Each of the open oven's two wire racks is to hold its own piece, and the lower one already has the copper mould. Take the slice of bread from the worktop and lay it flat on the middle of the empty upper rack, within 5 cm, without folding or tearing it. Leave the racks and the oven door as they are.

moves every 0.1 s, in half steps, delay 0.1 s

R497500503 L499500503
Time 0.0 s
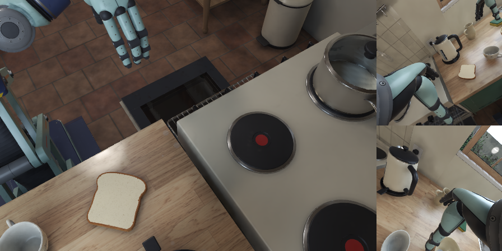C561 R426605256500600500555500416096t515488623i521606624m504606625r487607622e333583262 L469597353501600500445501584096t515512623i521394624m504394625r487393622e457593446

L496510495500504500500t500497501i500503501m500504500r500504500
L495528483500512500500t500493501i500507501m500507500r500507500
R498498501 L495552463503522501500t500490501i500510501m500510500r500510500
L494572446503530501500t500490500i500510500m500510500r500510500
L492584436503536501500t500497500i500501500m500501500r500506500
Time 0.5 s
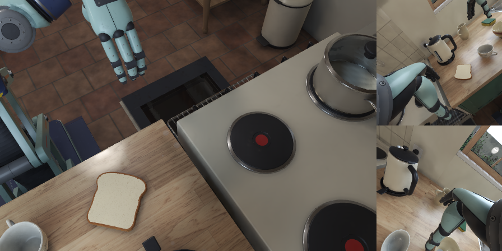C561 R426605256500600500555500416096t515488623i521606624m504606625r487607622e333583262 L468605347501600501455499589084t515503624i521404626m504403625r488402622e459595444

L491586434503536501500t500490501i500505501m500503500r500506500
L491586434501536502500t500497500i500502500r500501500
L492586436501536502500t500497500m500505500r500503500
L492572447501530502500i500501499m500504500
L494552461501522502500t500494500i500502500m500502500
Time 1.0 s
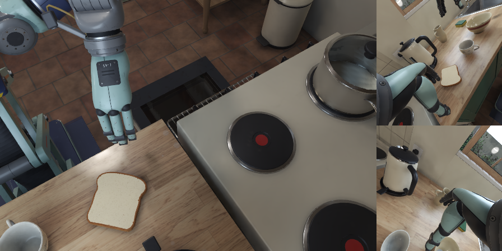C561 R426605256500600500555500416096t515488623i521606624m504606625r487607622e333583262 L467627329500600504486496599072t515496625i521409626m504408625r488409622e466595434

L494536472498516501500t500482500i500509501m500504500
L497532477498512501500t500499500i500502500m500501500e518492455
L495532478500512500500t500507500i500499500e530518450
L495544469500510500500i500496499e533520442
L495558459500508500500e523494438
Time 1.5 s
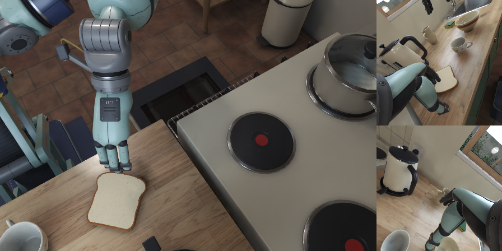C561 R426605256500600500555500416096t515488623i521606624m504606625r487607622e333583262 L466638320500600505500495600066t515493625i521412626m504411625r488410622e470595426

L493558459
L493546470
L496526482
hold
hold
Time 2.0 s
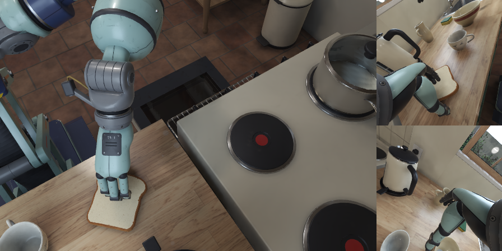C561 R426605256500600500555500416096t515488623i521606624m504606625r487607622e333583262 L465650311501600506503494600070t515496625i521411625m504411625r488410622e473594417

hold
hold
hold
L498498505
L497496508
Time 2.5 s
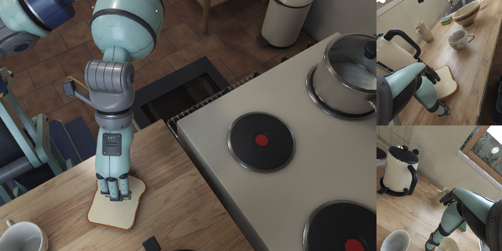C561 R426605256500600500555500416096t515488623i521606624m504606625r487607622e333583262 L465650311501600505503495600070t515496625i521411625m504411625r488410622e473594417

hold
hold
hold
hold
L497504503
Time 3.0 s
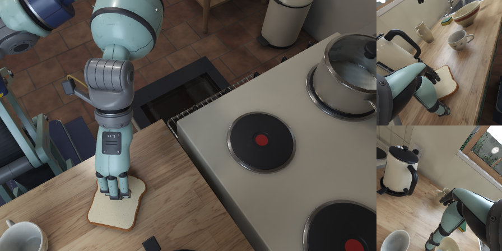C561 R426605256500600500555500416096t515488623i521606624m504606625r487607622e333583262 L465649312501600505503495600070t515496625i521411625m504411625r488410622e473594417

L495508504501500502500
L493508505
L493508505
L495510504
L497508503
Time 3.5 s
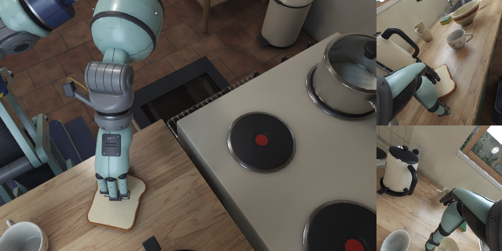C561 R426605256500600500555500416096t515488623i521606624m504606625r487607622e333583262 L464652312500600506503494600070t515496625i521411625m504411625r488410622e474595417

L499504503
hold
hold
hold
L498500505
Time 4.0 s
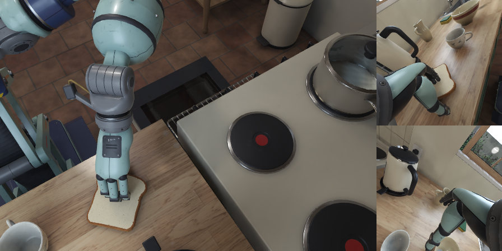C561 R426605256500600500555500416096t515488623i521606624m504606625r487607622e333583262 L464653312500600506503494600070t515496625i521411625m504411625r488410622e474595417

L498502505499500498500
L499504503
L499502503
hold
hold
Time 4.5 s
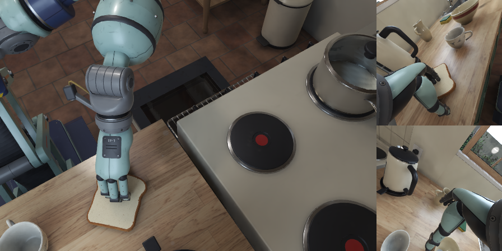C561 R426605256500600500555500416096t515488623i521606624m504606625r487607622e333583262 L464653312501600505503495600070t515496625i521411625m504411625r488410622e474595417

R497498503
R497492503e511502500 L498500505e505486476
R499482503e513492499 Le507478475
R499472503e513484499 Le508470473
R497468503e512480497 Lm500499500e508466473
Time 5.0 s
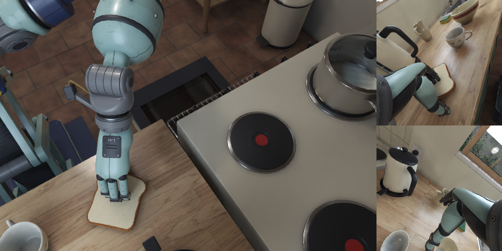C561 R426602256500600500555500416096t515488623i521606624m504606625r487607622e333581262 L464653312500600505503495600070t515496625i521411625m504411625r488410622e474594417

R497466503e510476498 Li500500501e507462471
R499462503e511472500 Le509460470
R499462503e513472499 Le508460468
R497464503e513476499 Le508460468
R497468503e513480499 Le506464469
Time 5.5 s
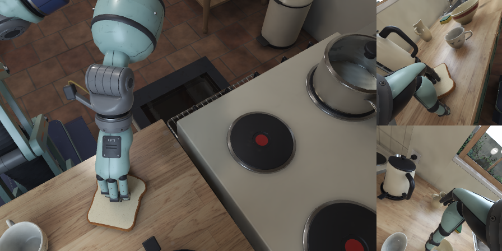C561 R426593256500600500555500416096t515488623i521606624m504606625r487607622e333572262 L464653312500600505503495600070t515496625i521411626m504410625r488410622e475587415

R497472503e513484499 L497498503e506470469
R499478503e513490499 Li500501499e507474471
R499488503 Lm499500500
hold
Li500499500m500501500
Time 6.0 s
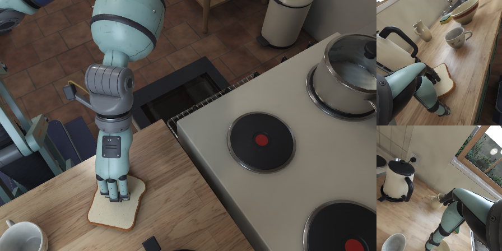C561 R426588256500600500555500416096t515488623i521606624m504606625r487607622e333565262 L464654312500600505503495600070t515496625i521411625m504410625r488410622e476582414

Lm501500500
hold
hold
Le501478471
Le494460466
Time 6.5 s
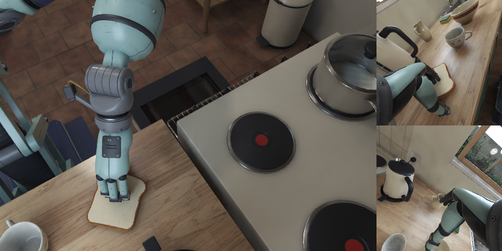C561 R426588256500600500555500416096t515488623i521606624m504606625r487607622e333566262 L464653312500600505503495600070t515496625i521410625m504411625r488410622e476582414

Le489446459
L498498505e485442456
R497498503 Le484442454
Le483446451
Le483450451
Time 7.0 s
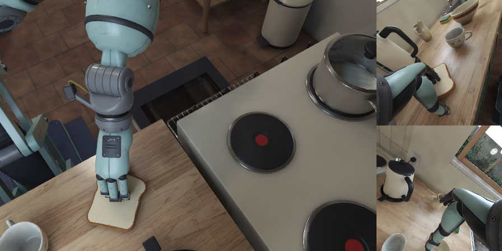C561 R426588256500600500555500416096t515488623i521606624m504606625r487607622e333565262 L464653312500600505503495600070t515496625i521410625m504410625r488410622e472570411

L500498511500498500500
L500496520500496500500
L500498535500494500500
L499498548500494500500
L499498553500492500500
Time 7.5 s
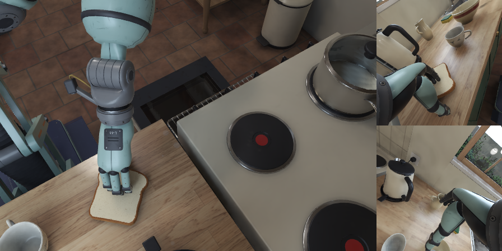C561 R426588256500600500555500416096t515488623i521606624m504606625r487607622e333565262 L464653316500600505500495600070t515496625i521410625m504410625r488410622e468564411

L499498553500492500500
L501498552502492499500
L502498554502492499500
L503502556493490499500
L501506556481492497500e479508546
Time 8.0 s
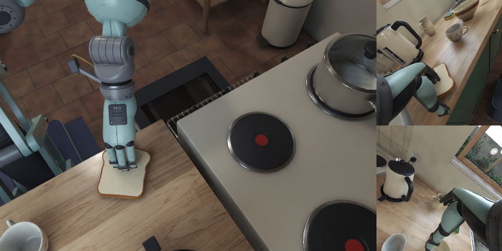C561 R426588256500600500555500416096t515488623i521606624m504606625r487607622e333565262 L465653329499600504493496600070t515496625i521410625m504410625r488410622e465566425

L500508559474492496500e473506549
L500510559472494497500
L499512557472496497500
L500514555474498496500
L498514545474500496500
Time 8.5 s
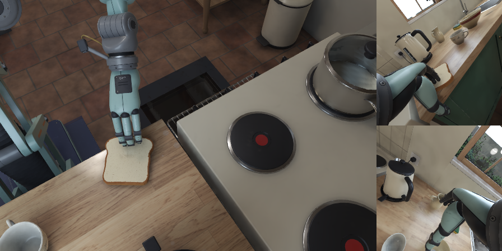C561 R426588256500600500555500416096t515488623i521606624m504606625r487607622e333565262 L466655342503598479487521597070t515496625i521410625m504410625r488410622e453568445

L495514533474500496500
L494514520474500496500
L495512513475500498500
L495512509475502498500
L495512504472500497500
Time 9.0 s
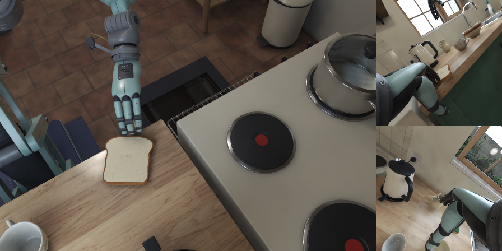C561 R426588256500600500555500416096t515488623i521606624m504606625r487607622e333566262 L466658347506589455488545588070t515496625i521410625m504410625r488410622e444586462

L496514502470500496500t500502499i500501500m500501500r500501500
L498512501467500495500t500498499i500504500m500504500r500503500e497602512
L501510497465500496500t500496500i500504500m500504500r500504500
L499506492463500494500t500494500i500506500m500505500r500505500
L499506492463500494500t500494500i500505500m500505500r500505500
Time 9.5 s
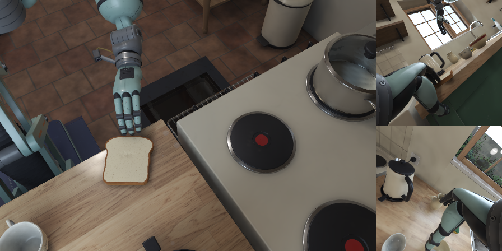C561 R426588256500600500555500416096t515488623i521606624m504606625r487607622e333566262 L465661346509572431491570571064t515493624i521414625m504414625r488414622e438608469

L501506493463500494500i500505500m500505500r500505500
L502504495463500496500t500495500i500505500m500505500r500505500
L500500496471500498500t500495500i500505500m500505500r500505500
L501496497482500499500t500495500i500505500m500505500r500505500
L499492498491500500500t500496500i500505500m500505500r500505500
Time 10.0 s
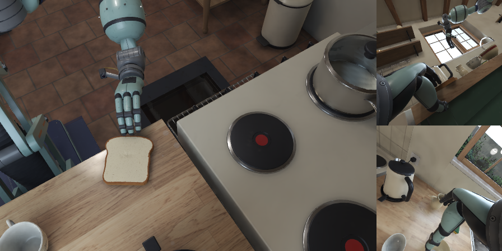C561 R426588256500600500555500416096t515488623i521606624m504606625r487607622e333566262 L466661342511547413494588547048t515486624i521423625m504422625r488422622e438624467

L498490501497500499500t500496500i500505500m500505500r500505500
L498490501t500493500i500505500m499505500r500505500
L498490501t500496500i500505500m499505500r500505500
L498488501t500494500i500505500m500505500r500505500
L499488503i500505500m500505500r500505500
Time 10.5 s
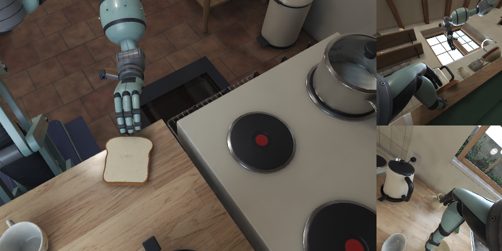C561 R426588256500600500555500416096t515488623i521606624m504606625r487607622e333566262 L466659341512545412494589545033t516478624i521431625m504430625r488430622e438625467

L498488501t499493500i500505500m500505500r500505500
L498486501t499496500i500505500m500505500r500505500
L500486500t500494500i500505500m500505500r500505500
L500488500i500505500m500505500r500505500
L499490503t500496500i500504500m500504500r500504500
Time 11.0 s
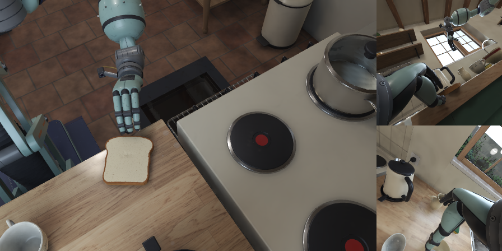C561 R426588256500600500555500416096t515488623i521606624m504606625r487607622e333566262 L466656341512545412494589545017t515470624i521439625m504438625r488438622e437624467

L499492503t500496500m500503500
L499492503t500497499i500502499
L499492503t499500500i500501500
L500494504t500501500i500499500
Lt500497500i500501500m500501500
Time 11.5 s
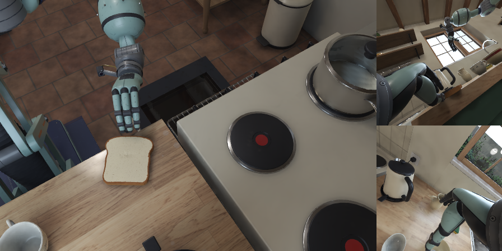C561 R426588256500600500555500416096t515488623i521606624m504606625r487607622e333566262 L466654341512545412494589545009t515466624i521442625m504442625r488441622e437624468

hold
Lt500501500i500499500m500499500
Lt500502500r500499500
L498498505504500500500t500504500i500496500m500496500r500497500
L496500506510500502500t500501500i500498500m500498500r500498500
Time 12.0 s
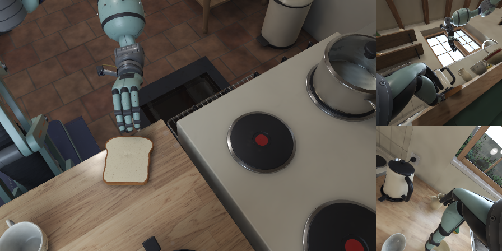C561 R426588256500600500555500416096t515488623i521606624m504606625r487607622e333566262 L466654341512546412494589545010t515466624i521441625m504441625r488440622e437624468

L495500504514500503500t500504500i500496500m500496500r500496500
L497500503514500503500t500501500i500498500m500499500r500499500
L498498501513500501500t500504500i500496500m500496500r500496500
L498498501513500501500t500501500i500499500m500499500r500499500
L499498498514500503500t500504500i500496500m500496500r500496500
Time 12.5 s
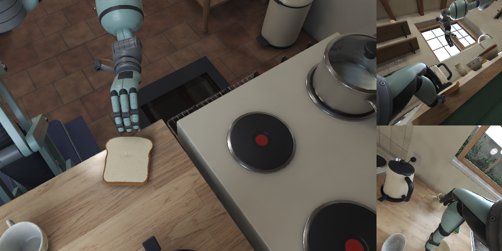C561 R426588256500600500555500416096t515488623i521606624m504606625r487607622e333566262 L465655341511556418493583556018t515470624i521436625m504436625r488436622e437620468

L499498498514500503500t500501500i500499500m500499500r500499500
L499498498514500503500t500504500i500496500m500496500r500496500
L499498498516500502500t500501500i500499500m500499500r500499500
L499498498516500502500t500504500i500496500m500496500r500496500
L499498498514500503500t500501500i500499500m500499500r500499500
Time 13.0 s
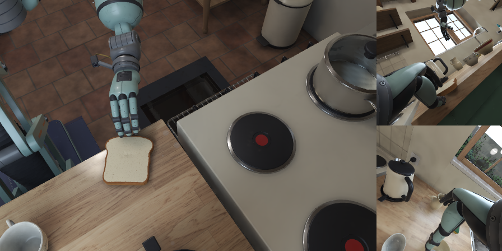C561 R426588256500600500555500416096t515488623i521606624m504606625r487607622e333566262 L465655339509568427491574567025t515473624i521433625m504433625r488432622e439616468

L501498497514500503500t500504500i500496500m500496500r500496500
L501498497513500501500t500501500i500499500m500499500r500499500
L501498497513500501500t500505500i500496500m500496500r500496500
L501498497514500503500t500502500i500499500m500499500r500499500
L502498495514500503500t500504500i500496500m500496500r500496500
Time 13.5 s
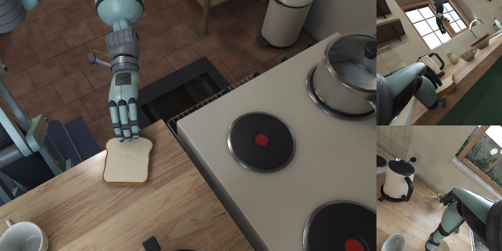C561 R426588256500600500555500416096t515488623i521606624m504606625r487607622e333566262 L465656338508577437490564576034t515478624i521428625m504428625r488428622e442613466

L502498495514500503500t501501500i500499500m500499500r500499500e544492470
L502498495514500503500t501504500i500496500m500496500r500496500
L502498495515500500500t500501500i500499500m500499500r500499500
L502500495512500501500t500504500i500496500m500496500r500496500
L500502496509500500500t500501500i500499500m500499500r500499500
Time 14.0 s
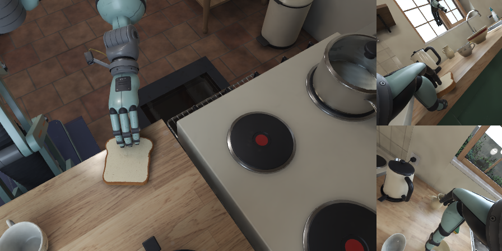C561 R426588256500600500555500416096t515488623i521606624m504606625r487607622e333566262 L466656336507585448489553584041t515481624i521425625m504425625r488424622e448608463

L502502495504500500500t500504500i500496500m500496500r500496500
L503502492t500507500i500494500m500494500r500494500
Lt500510500i500491500m500491499r500491500
Lt500511500i500490500m500490500r500490500
Lt500511500i500489500m500489500r500489500
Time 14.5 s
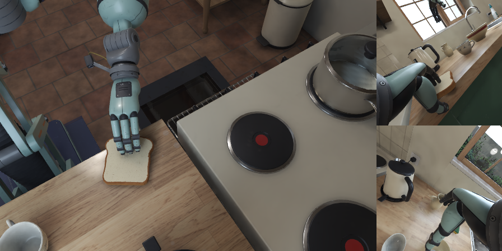C561 R426588256500600500555500416096t515488623i521606624m504606625r487607622e333566262 L466657334506587450489550586060t515490624i521416625m504416625r488415622e451609460

L500498504t500510500i500491500m500491500r500491500
Lt500506500
hold
hold
L502500504
hold
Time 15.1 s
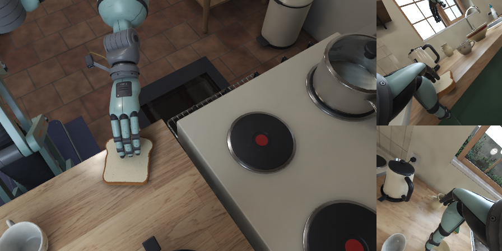C561 R426588256500600500555500416096t515488623i521606624m504606625r487607622e333566262 L466657334507586450489550586081t515502624i521405625m504405625r487405622e451609460

hold
hold
L500500504
L501504506
L501508508
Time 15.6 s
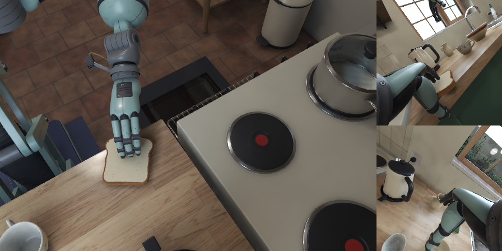C561 R426588256500600500555500416096t515488623i521606624m504606625r487607622e333566262 L466658334507586450489550586081t515502624i521405625m504405625r487405622e451609460

L501508508
L501508506
L500508504500502500500
hold
L498502505
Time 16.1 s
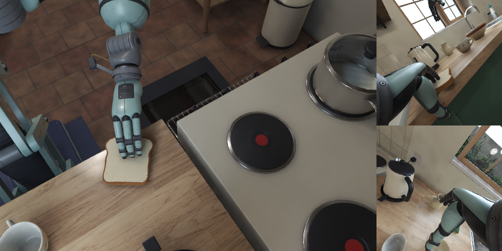C561 R426588256500600500555500416096t515488623i521606624m504606625r487607622e333566262 L467660335506586450489550586082t515502624i521405625m504405625r487405622e451609460

hold
Lm501500500
Lt500499500i500501500m501501500r500501500
L500498509
L498498516501498502500i500502500
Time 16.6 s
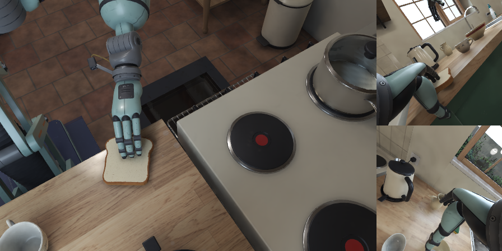C561 R426588256500600500555500416096t515488623i521606624m504606625r487607622e333566262 L466661335506586450489550586081t515501624i521405625m504405625r487405622e451609460

L499498529i500502501m500502501
L498498540
L499500548
L499500548
L497500538i500501500
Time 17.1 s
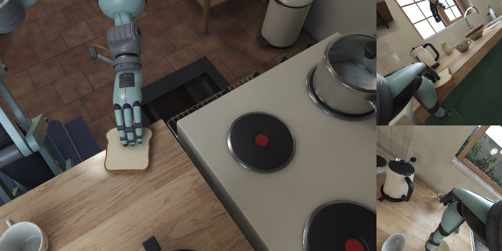C561 R426588256500600500555500416096t515488623i521606624m504606625r487607622e333566262 L466660343506587450489550586080t515501624i521406626m504406626r487405622e446600463

L494500527
L494502516490500498500e502532504
L497508508474500496500t500498500i500500499e497572514
L499512503465500496500t500496500i500502499m500503499r500503500e500590511
Re513512499 L498512496463500496500t500495500i500501500m500500499r500506500e507590501
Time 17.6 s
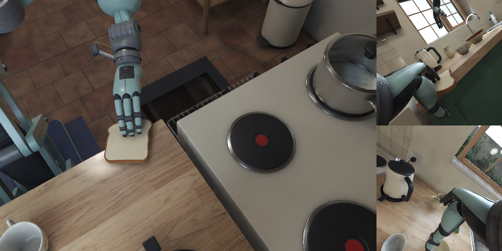C561 R426588256500600500555500416096t515488623i521606624m504606625r487607622e333566262 L465661347508580440489560579078t515500624i521407625m504406626r487405622e440599467

L500510491463500494500t500498500i500502500m500500499r500501500
L500508491463500494500t500496500i500505500m500503500r500501500
L501506493463500494500t500494500i500505500m500505500r500504500
L501504493463500494500t500494500i500506500m500506500e523568479
L499502494472500497500t500494500i500506500m500505500r500505500
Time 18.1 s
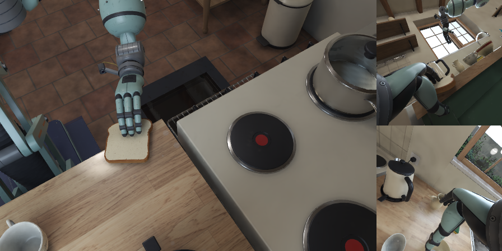C561 R426588256500600500555500416096t515488623i521606624m504606625r487607622e333566262 L466663344511555417493584554066t515493624i521412625m504411625r488411622e439617467

L500496496485500500500t500495500i500506500m500505500r500505500e518538481
L499492498t500495500i500505500m500505500r500505500
L500490500t500496500i500505500m500505500r500505500
L498490501t500496500i500505500m500507500r500505500
L498490501t500496500i500505500r500505500
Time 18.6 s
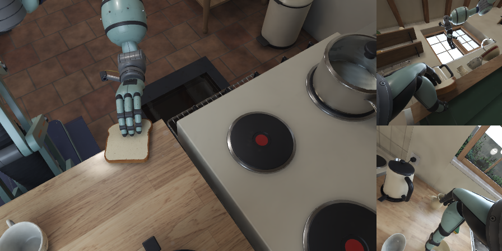C561 R426588256500600500555500416096t515488623i521606624m504606625r487607622e333566262 L466662342511546412493589545050t515485624i521421625m504419625r488419622e440624466

L498490501t500493500i500505500m500506500r500505500
L498490501t500496500i500505500m500505500r500506500
L498488501499500498500t500495500i500504500m500507500r500505500
L500488500i500505500r500506500
L501488502t500494500i500504500m500506500r500506500
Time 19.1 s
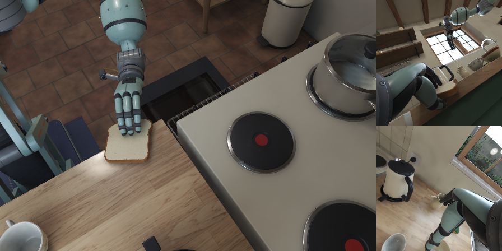C561 R426588256500600500555500416096t515488623i521606624m504606625r487607622e333566262 L466659341511546412494589545034t515478624i521429625m504429625r488427622e439624466

L499488503t500492500i500505500m500505500r500506500
L498486501t500490500i500507500m500507500r500506500
L498486501t500491500i500504500m500504500r500506500
L498488501t500497500i500505500m499504500r500506500
Lt500497500i500505500m499504500r500505500
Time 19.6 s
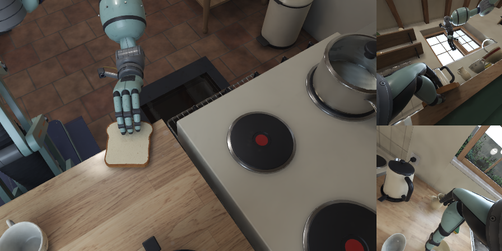C561 R426588256500600500555500416096t515488623i521606624m504606625r487607622e333566262 L466656341511546412494589546015t515467624i521437625m504437625r488437622e439623467

L501494502t499500500i500502500m500502500
L501494502t500496499i500501500r500504500
L499492503t500495499i500501500r500504500
L500492504m500501500
L500494504
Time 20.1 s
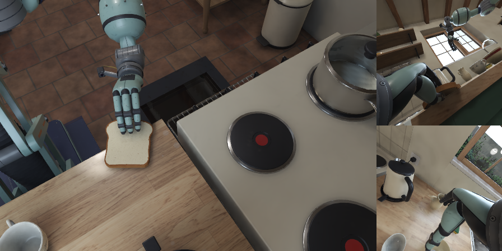C561 R426588256500600500555500416096t515488623i521606624m504606625r487607622e333566262 L466655340511546412494589545009t515464624i521440626m504440625r488444622e439623467

Li500502499
Lt500498499r500501500
hold
Lm500501500
R497496503 L499488503
R497494503 L502472504
R497490503 L507444501
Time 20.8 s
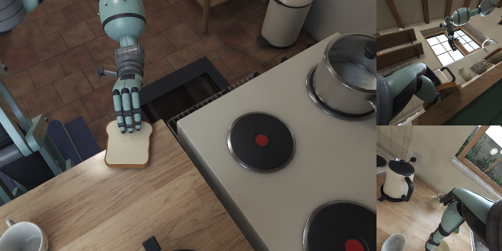C561 R426587256500600500555500416096t515488623i521606624m504606625r487607622e333566262 L466654340512546412494589545006t515462623i521442625m504441625r488445622e438622467

R497486503 L513418501
R499484503 L524404509
R499484503 L534406522
R498484505 L541424543t500499500
R498484505 L544446566e489450505
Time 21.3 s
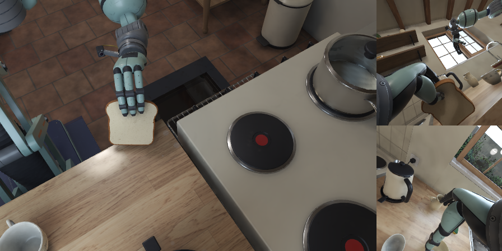C561 R426584255500600500555500416096t515488623i521606624m504606625r487607622e334564263 L471634342511546412494589546005t515462623i521442625m504441625r488445622e435613470

R498484505 L545472583e484456507
R497484503 L545492592
R497486503 L545510592
R499486503 L546522589498498501500
R499486503 L550534581501492502500
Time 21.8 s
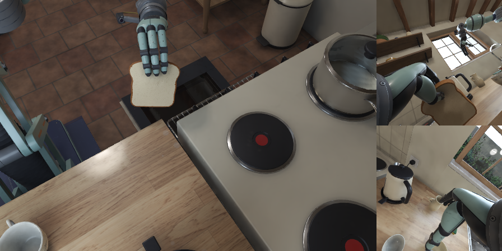C561 R426581256500600500555500416096t515488623i521606624m504606625r487607622e334563265 L483628362512546412494589546005t515462623i521442625m504441625r488445622e426599473

R497484503 L555544572503486501500
R497484503 L559550564503480501500
R497484503 L562552558503474501500e520536496
R499486503 L564552553504468500500
R499486503 L564550551505466502500
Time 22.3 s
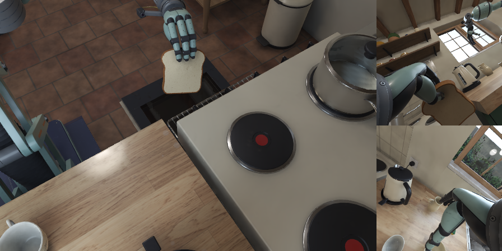C561 R426577256500600500555500416096t515488623i521606624m504606625r487607622e335561266 L499639381523547415486588545005t515462623i521442625m504441625r488445622e426602474

R497484503 L564548551505464502500
R496484502 L564550551505464502500
R497484503 L564550551505466502500
R497486503 L566550552505470502500
R497486503 L563548549504476500500e529548485
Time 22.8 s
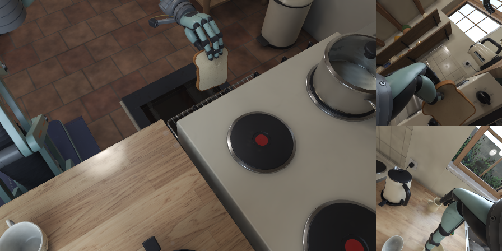C561 R426573256500600500555500417096t515488623i521606624m504606625r487607622e336559268 L517653394547551428471586542005t515462623i521442625m504441625r488445622e426611474

R497488503 L557544545503482501500
R497490503 L546534536502488499500
R497492503 L534524529
L519512518500498500500
L508504508
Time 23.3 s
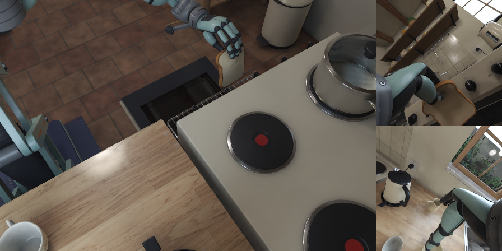C561 R426570256500600500555500416096t515488623i521606624m504606625r487607622e336558269 L532664405557553437465585539005t515462623i521442625m504441625r488445622e432619471

L499500503500498500500
hold
hold
hold
hold
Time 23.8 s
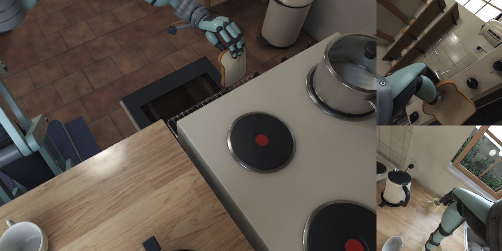C561 R426570256500600500555500416096t515488623i521606624m504606625r487607622e336558269 L533665405557553437464585539005t515462623i521442625m504441625r488445622e432619471

hold
R496498506 L498500501
hold
R495498504
hold
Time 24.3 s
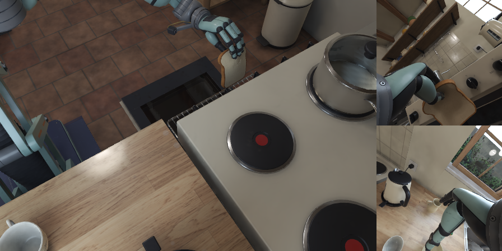C561 R426570256500600500555500416096t515488623i521606624m504606625r487607622e336558269 L533665405557553437464585539005t515462623i521442625m504441625r488445622e432619471

hold
R497500503 L498500501
R497506503e516518502 L498506501e513512494
R497518503e516528502 L499516503e513522494
R499530503e516542502 L499528503e513534494
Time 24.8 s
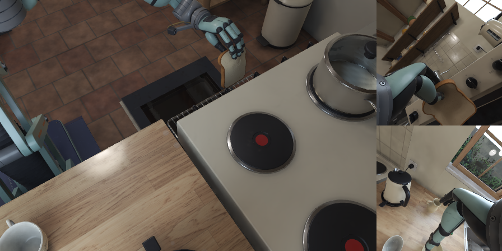C561 R425570256500600500555500416096t515488623i521606624m504606625r487607622e336558269 L533665405557553437464585539005t515462623i521442625m504441625r488445622e432620471

R499538503e515550500 L499538503e513544494
R497548503e514556496 L499548503e514550492
R497552503e511556495 L499552503e516552491
R497546503e512554497 L498546501e516548491
R497542503e513552499 L498540501e515546494
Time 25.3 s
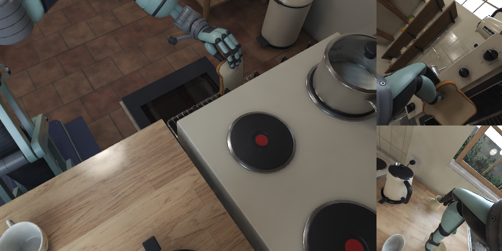C561 R425582256500600500555500416096t515488623i521606624m504606625r487607622e336569269 L533677405557553437464585539005t515462623i521442625m504441625r488445622e433630470

R497540503e513552501 L499540503e513544494
R497540503e513554501 L499540503e513546494
R497542503e515554500 L499542503e513548494
R499542503e515554500 L498542501e512548493
R498540501e513552501 L499538503e513544494
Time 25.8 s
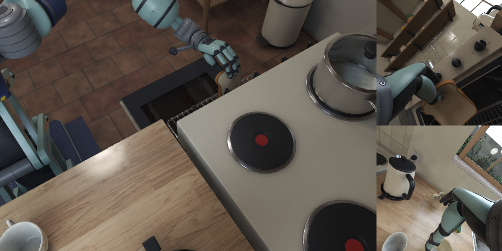C561 R425593256500600500555500416096t515488623i521606624m504606625r487607622e336580269 L533688405557553437464585539005t515462623i521442625m504441625r488445622e433642470

R497542503e513552499 L501540502e513546494
R497538503e513552501 L500540500e513546494
R497540503e513552501 L498540501e513546494
R497542503e513552501 L499542503e511546495
R497544503e513554499 L499542503e511548495
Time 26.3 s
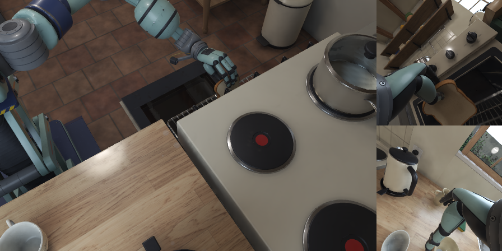C561 R425605256500600500555500416096t515488623i521606624m504606625r487607622e336592269 L533700405557553437464585539005t515462623i521442625m504441625r488445622e433653470

R497542503e513554499 L498542501e511546495
R499540503e513552501 L498540501e511546495
R498534501e514550503 L499534503e509542496
R497524503e515542504 L499522503e507534497
R497510503 L499510503e509518496
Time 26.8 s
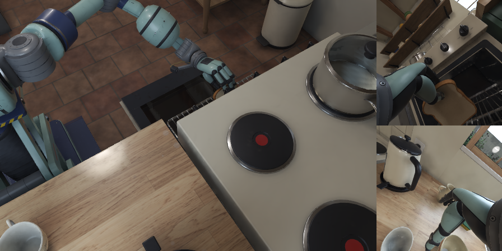C561 R425616256500600500555500416096t515488623i521606624m504606625r487607622e336603269 L533711405557553437464585539005t515462623i521442625m504441625r488445622e433665470

Le513504494
L498500501
hold
hold
hold
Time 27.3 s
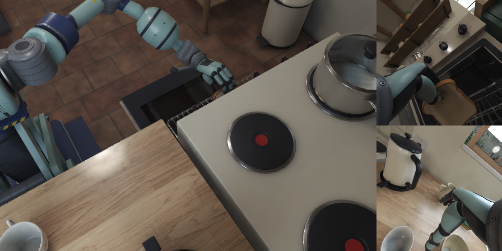C561 R425617256500600500555500416096t515488623i521606624m504606625r487607622e336605270 L533712405557553437464585539005t515462623i521442625m504441625r488445622e433666471

hold
hold
hold
hold
hold
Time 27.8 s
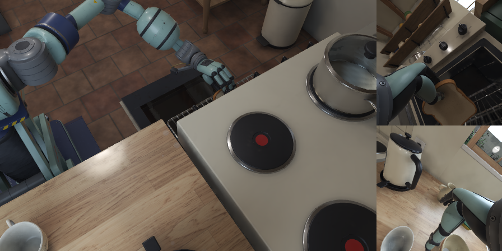C561 R425617256500600500555500416096t515488623i521606624m504606625r487607622e336605270 L533712405557553437464585539005t515462623i521442625m504441625r488445622e433666471

hold
hold
hold
hold
hold
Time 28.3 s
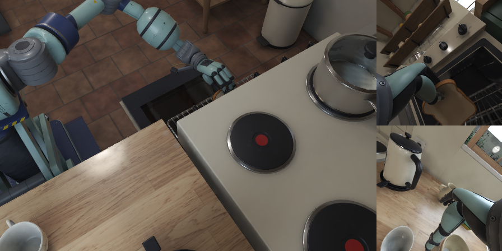C561 R425617256500600500555500416096t515488623i521606624m504606625r487607622e336605270 L533712405557553437464585539005t515462623i521442625m504441625r488445622e433666471

hold
hold
L510500489
L526504474
L542506457
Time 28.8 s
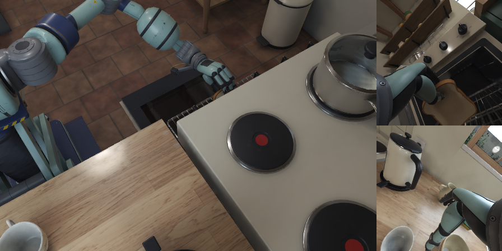C561 R425617256500600500555500416096t515488623i521606624m504606625r487607622e336605270 L533712404557553437464585539005t515462623i521442625m504441625r488445622e433667470

L553508446e563524459
L557508440e569522452
L559508439e572520445
L558508438
L555504441
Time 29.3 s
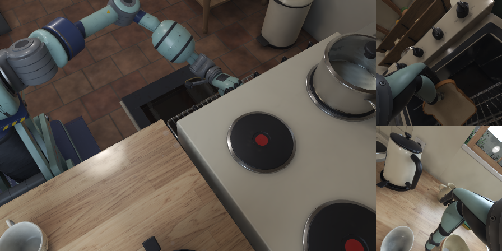C561 R425617256500600500555500416096t515488623i521606624m504606625r487607622e336605270 L547715390557553437464585539005t515462623i521442625m504441625r488445622e448672461

L541504460e575464437
L527502473e574444435
L518508477e560458437
L519504479e550472439
L519506479
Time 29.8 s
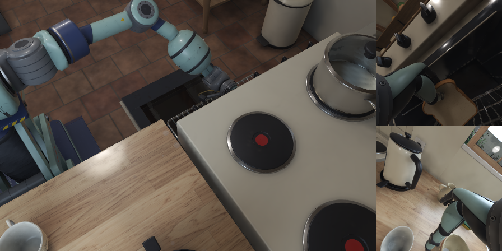C561 R425617256500600500555500416096t515488623i521606624m504606625r487607622e336605270 L558717379557553437464585539005t515462623i521442625m504441625r488445622e463665447

L519508479502500499500
L509514490503500501500
L495520504503500503500
L484526518504498505500
L477526523507498506500
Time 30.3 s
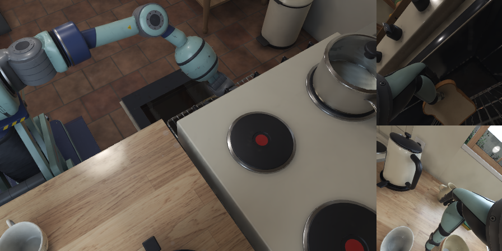C561 R425617256500600500555500416096t515488623i521606624m504606625r487607622e336605270 L561721375556554437464584540005t515462623i521442625m504441625r488445622e470662438

L473526527508500508500
L473524527508500509500e498498501
L474526526510500509500e504494498
Re513508499 L478528525511500510500e506492493
L481534521512502512500e508496492
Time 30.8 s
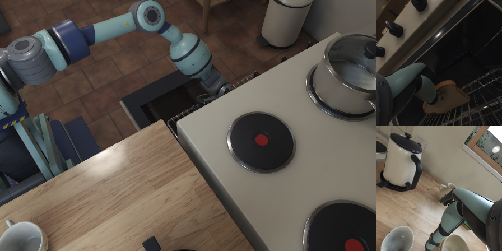C561 R425617256500600500555500416096t515488623i521606624m504606625r487607622e336604269 L555729381553562442458578546005t515462623i521442625m504441625r488445622e467661442

L482536519515502513500e509500492
L487530515514500511500e509498490
L490524513511498510500e510500489
L493514505e511504486
Le510504487
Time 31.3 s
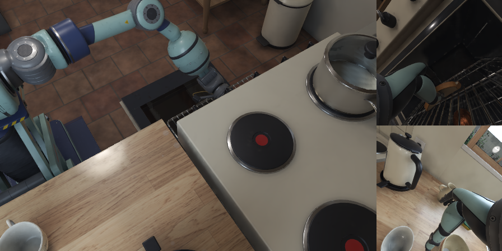C561 R425617256500600500555500416096t515488623i521606624m504606625r487607622e336605269 L551738386546573450450568554005t515462623i521442625m504441625r488445622e467660443

L498498501
hold
L499498503
hold
L500498500503502503500
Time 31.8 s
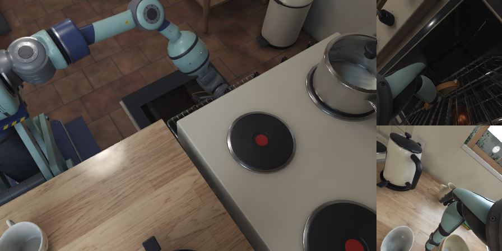C561 R425617256500600500555500416096t515488623i521606624m504606625r487607622e336605270 L551739386545574450450567555005t515462623i521442625m504441625r488445622e467660443

L504498494511502510500t500502500i500499500m500499499r500497500
L505496491521500517500t500505501i500497501m500498500r500494500
L505496491526500524500t500509501i500494501m500494500r500490500
L505496496526500526500t500505501i500497501m500497501r500494500
L504498498525500522500t500506500i500495500m500495500r500494500
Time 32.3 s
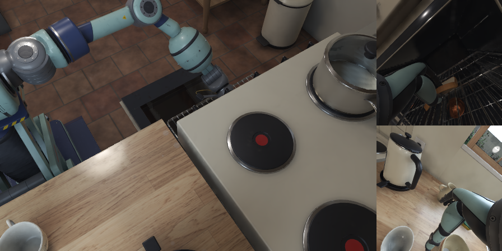C561 R425617256500600500555500416096t515488623i521606624m504606625r487607622e336605270 L552739385533587462442550564016t515468624i521437626m504437625r488437622e466658445

L500500500521500519500t500505500i500496500m500496500r500496500
L497500503518500516500t500502500i500498500m500498500r500498500
Re511510500 L492502508515500513500t500503500i500497500m500497500r500497500e516486478
Re511510500 L490502511511500510500t500501500i500499500m500499500r500499500e515484478
L483504516508500508500t500504500i500495500m500496500r500495500e509486485
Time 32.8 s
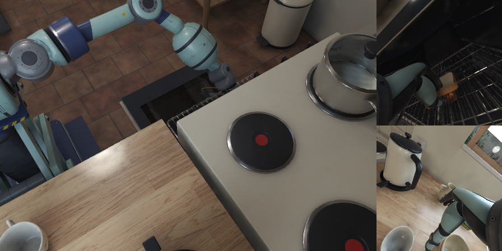C561 R425617256500600500555500416096t515488623i521606624m504606625r487607622e336605270 L551739386520596478436530571026t515474624i521433626m504432625r488432622e467654444

L478500520504500505500t500501500i500499500m500499500r500499500
L474494526500500500500t500504500i500496500m500496500r500496500
L469492533497500497500t500501500i500499500m500499500r500499500e489488514
L461486541492500492500t500505500i500496500m500496500r500496500e479480522
L452482549489500490500t500507500i500494500m500494500r500494500
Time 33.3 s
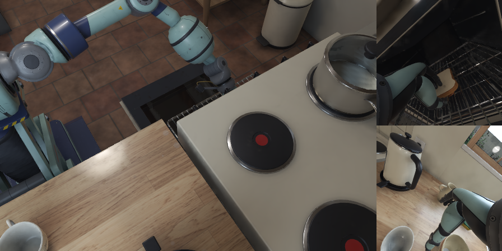C561 R425617256500600500555500416096t515488623i521606624m504606625r487607622e336605270 L546738392518596479435528571033t515477624i521429626m504429625r487428622e464648446

L445470559485500487500t500510500i500491500m500491500r500491500
L441464565483500486500t500510500i500490500m500490500r500490499
L442462562485500487500t500507500
L449464553486502489500r500496500e450494539
L461472541490502491500
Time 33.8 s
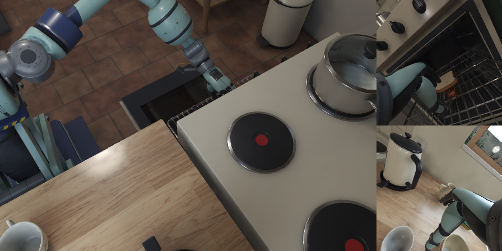C561 R425617256500600500555500416096t515488623i521606624m504606625r487607622e336605270 L532729407530590468440544566058t515490624i521417626m504417625r487416621e450643460

L473480529491500495500
L487490515495500498500
L496496506
hold
hold
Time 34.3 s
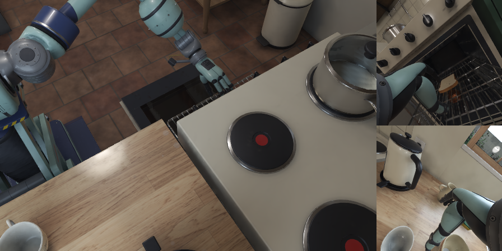C561 R425617256500600500555500416096t515488623i521606624m504606625r487607622e336605270 L527726412533587463442550564059t515490624i521416626m504416625r487415622e442641465

hold
hold
hold
hold
hold
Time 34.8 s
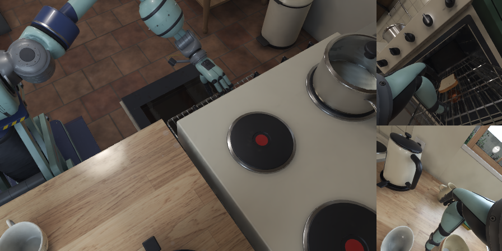C561 R425617256500600500555500416096t515488623i521606624m504606625r487607622e336605270 L527726412533587463442550564059t515490624i521416626m504416625r487415622e442641465

hold
hold
hold
hold
hold
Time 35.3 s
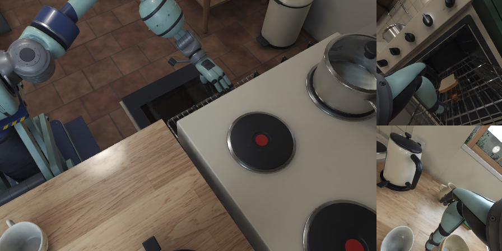C561 R425617256500600500555500416096t515488623i521606624m504606625r487607622e336605270 L527726412533587463442550564059t515490624i521416626m504416625r487415622e442641465

done
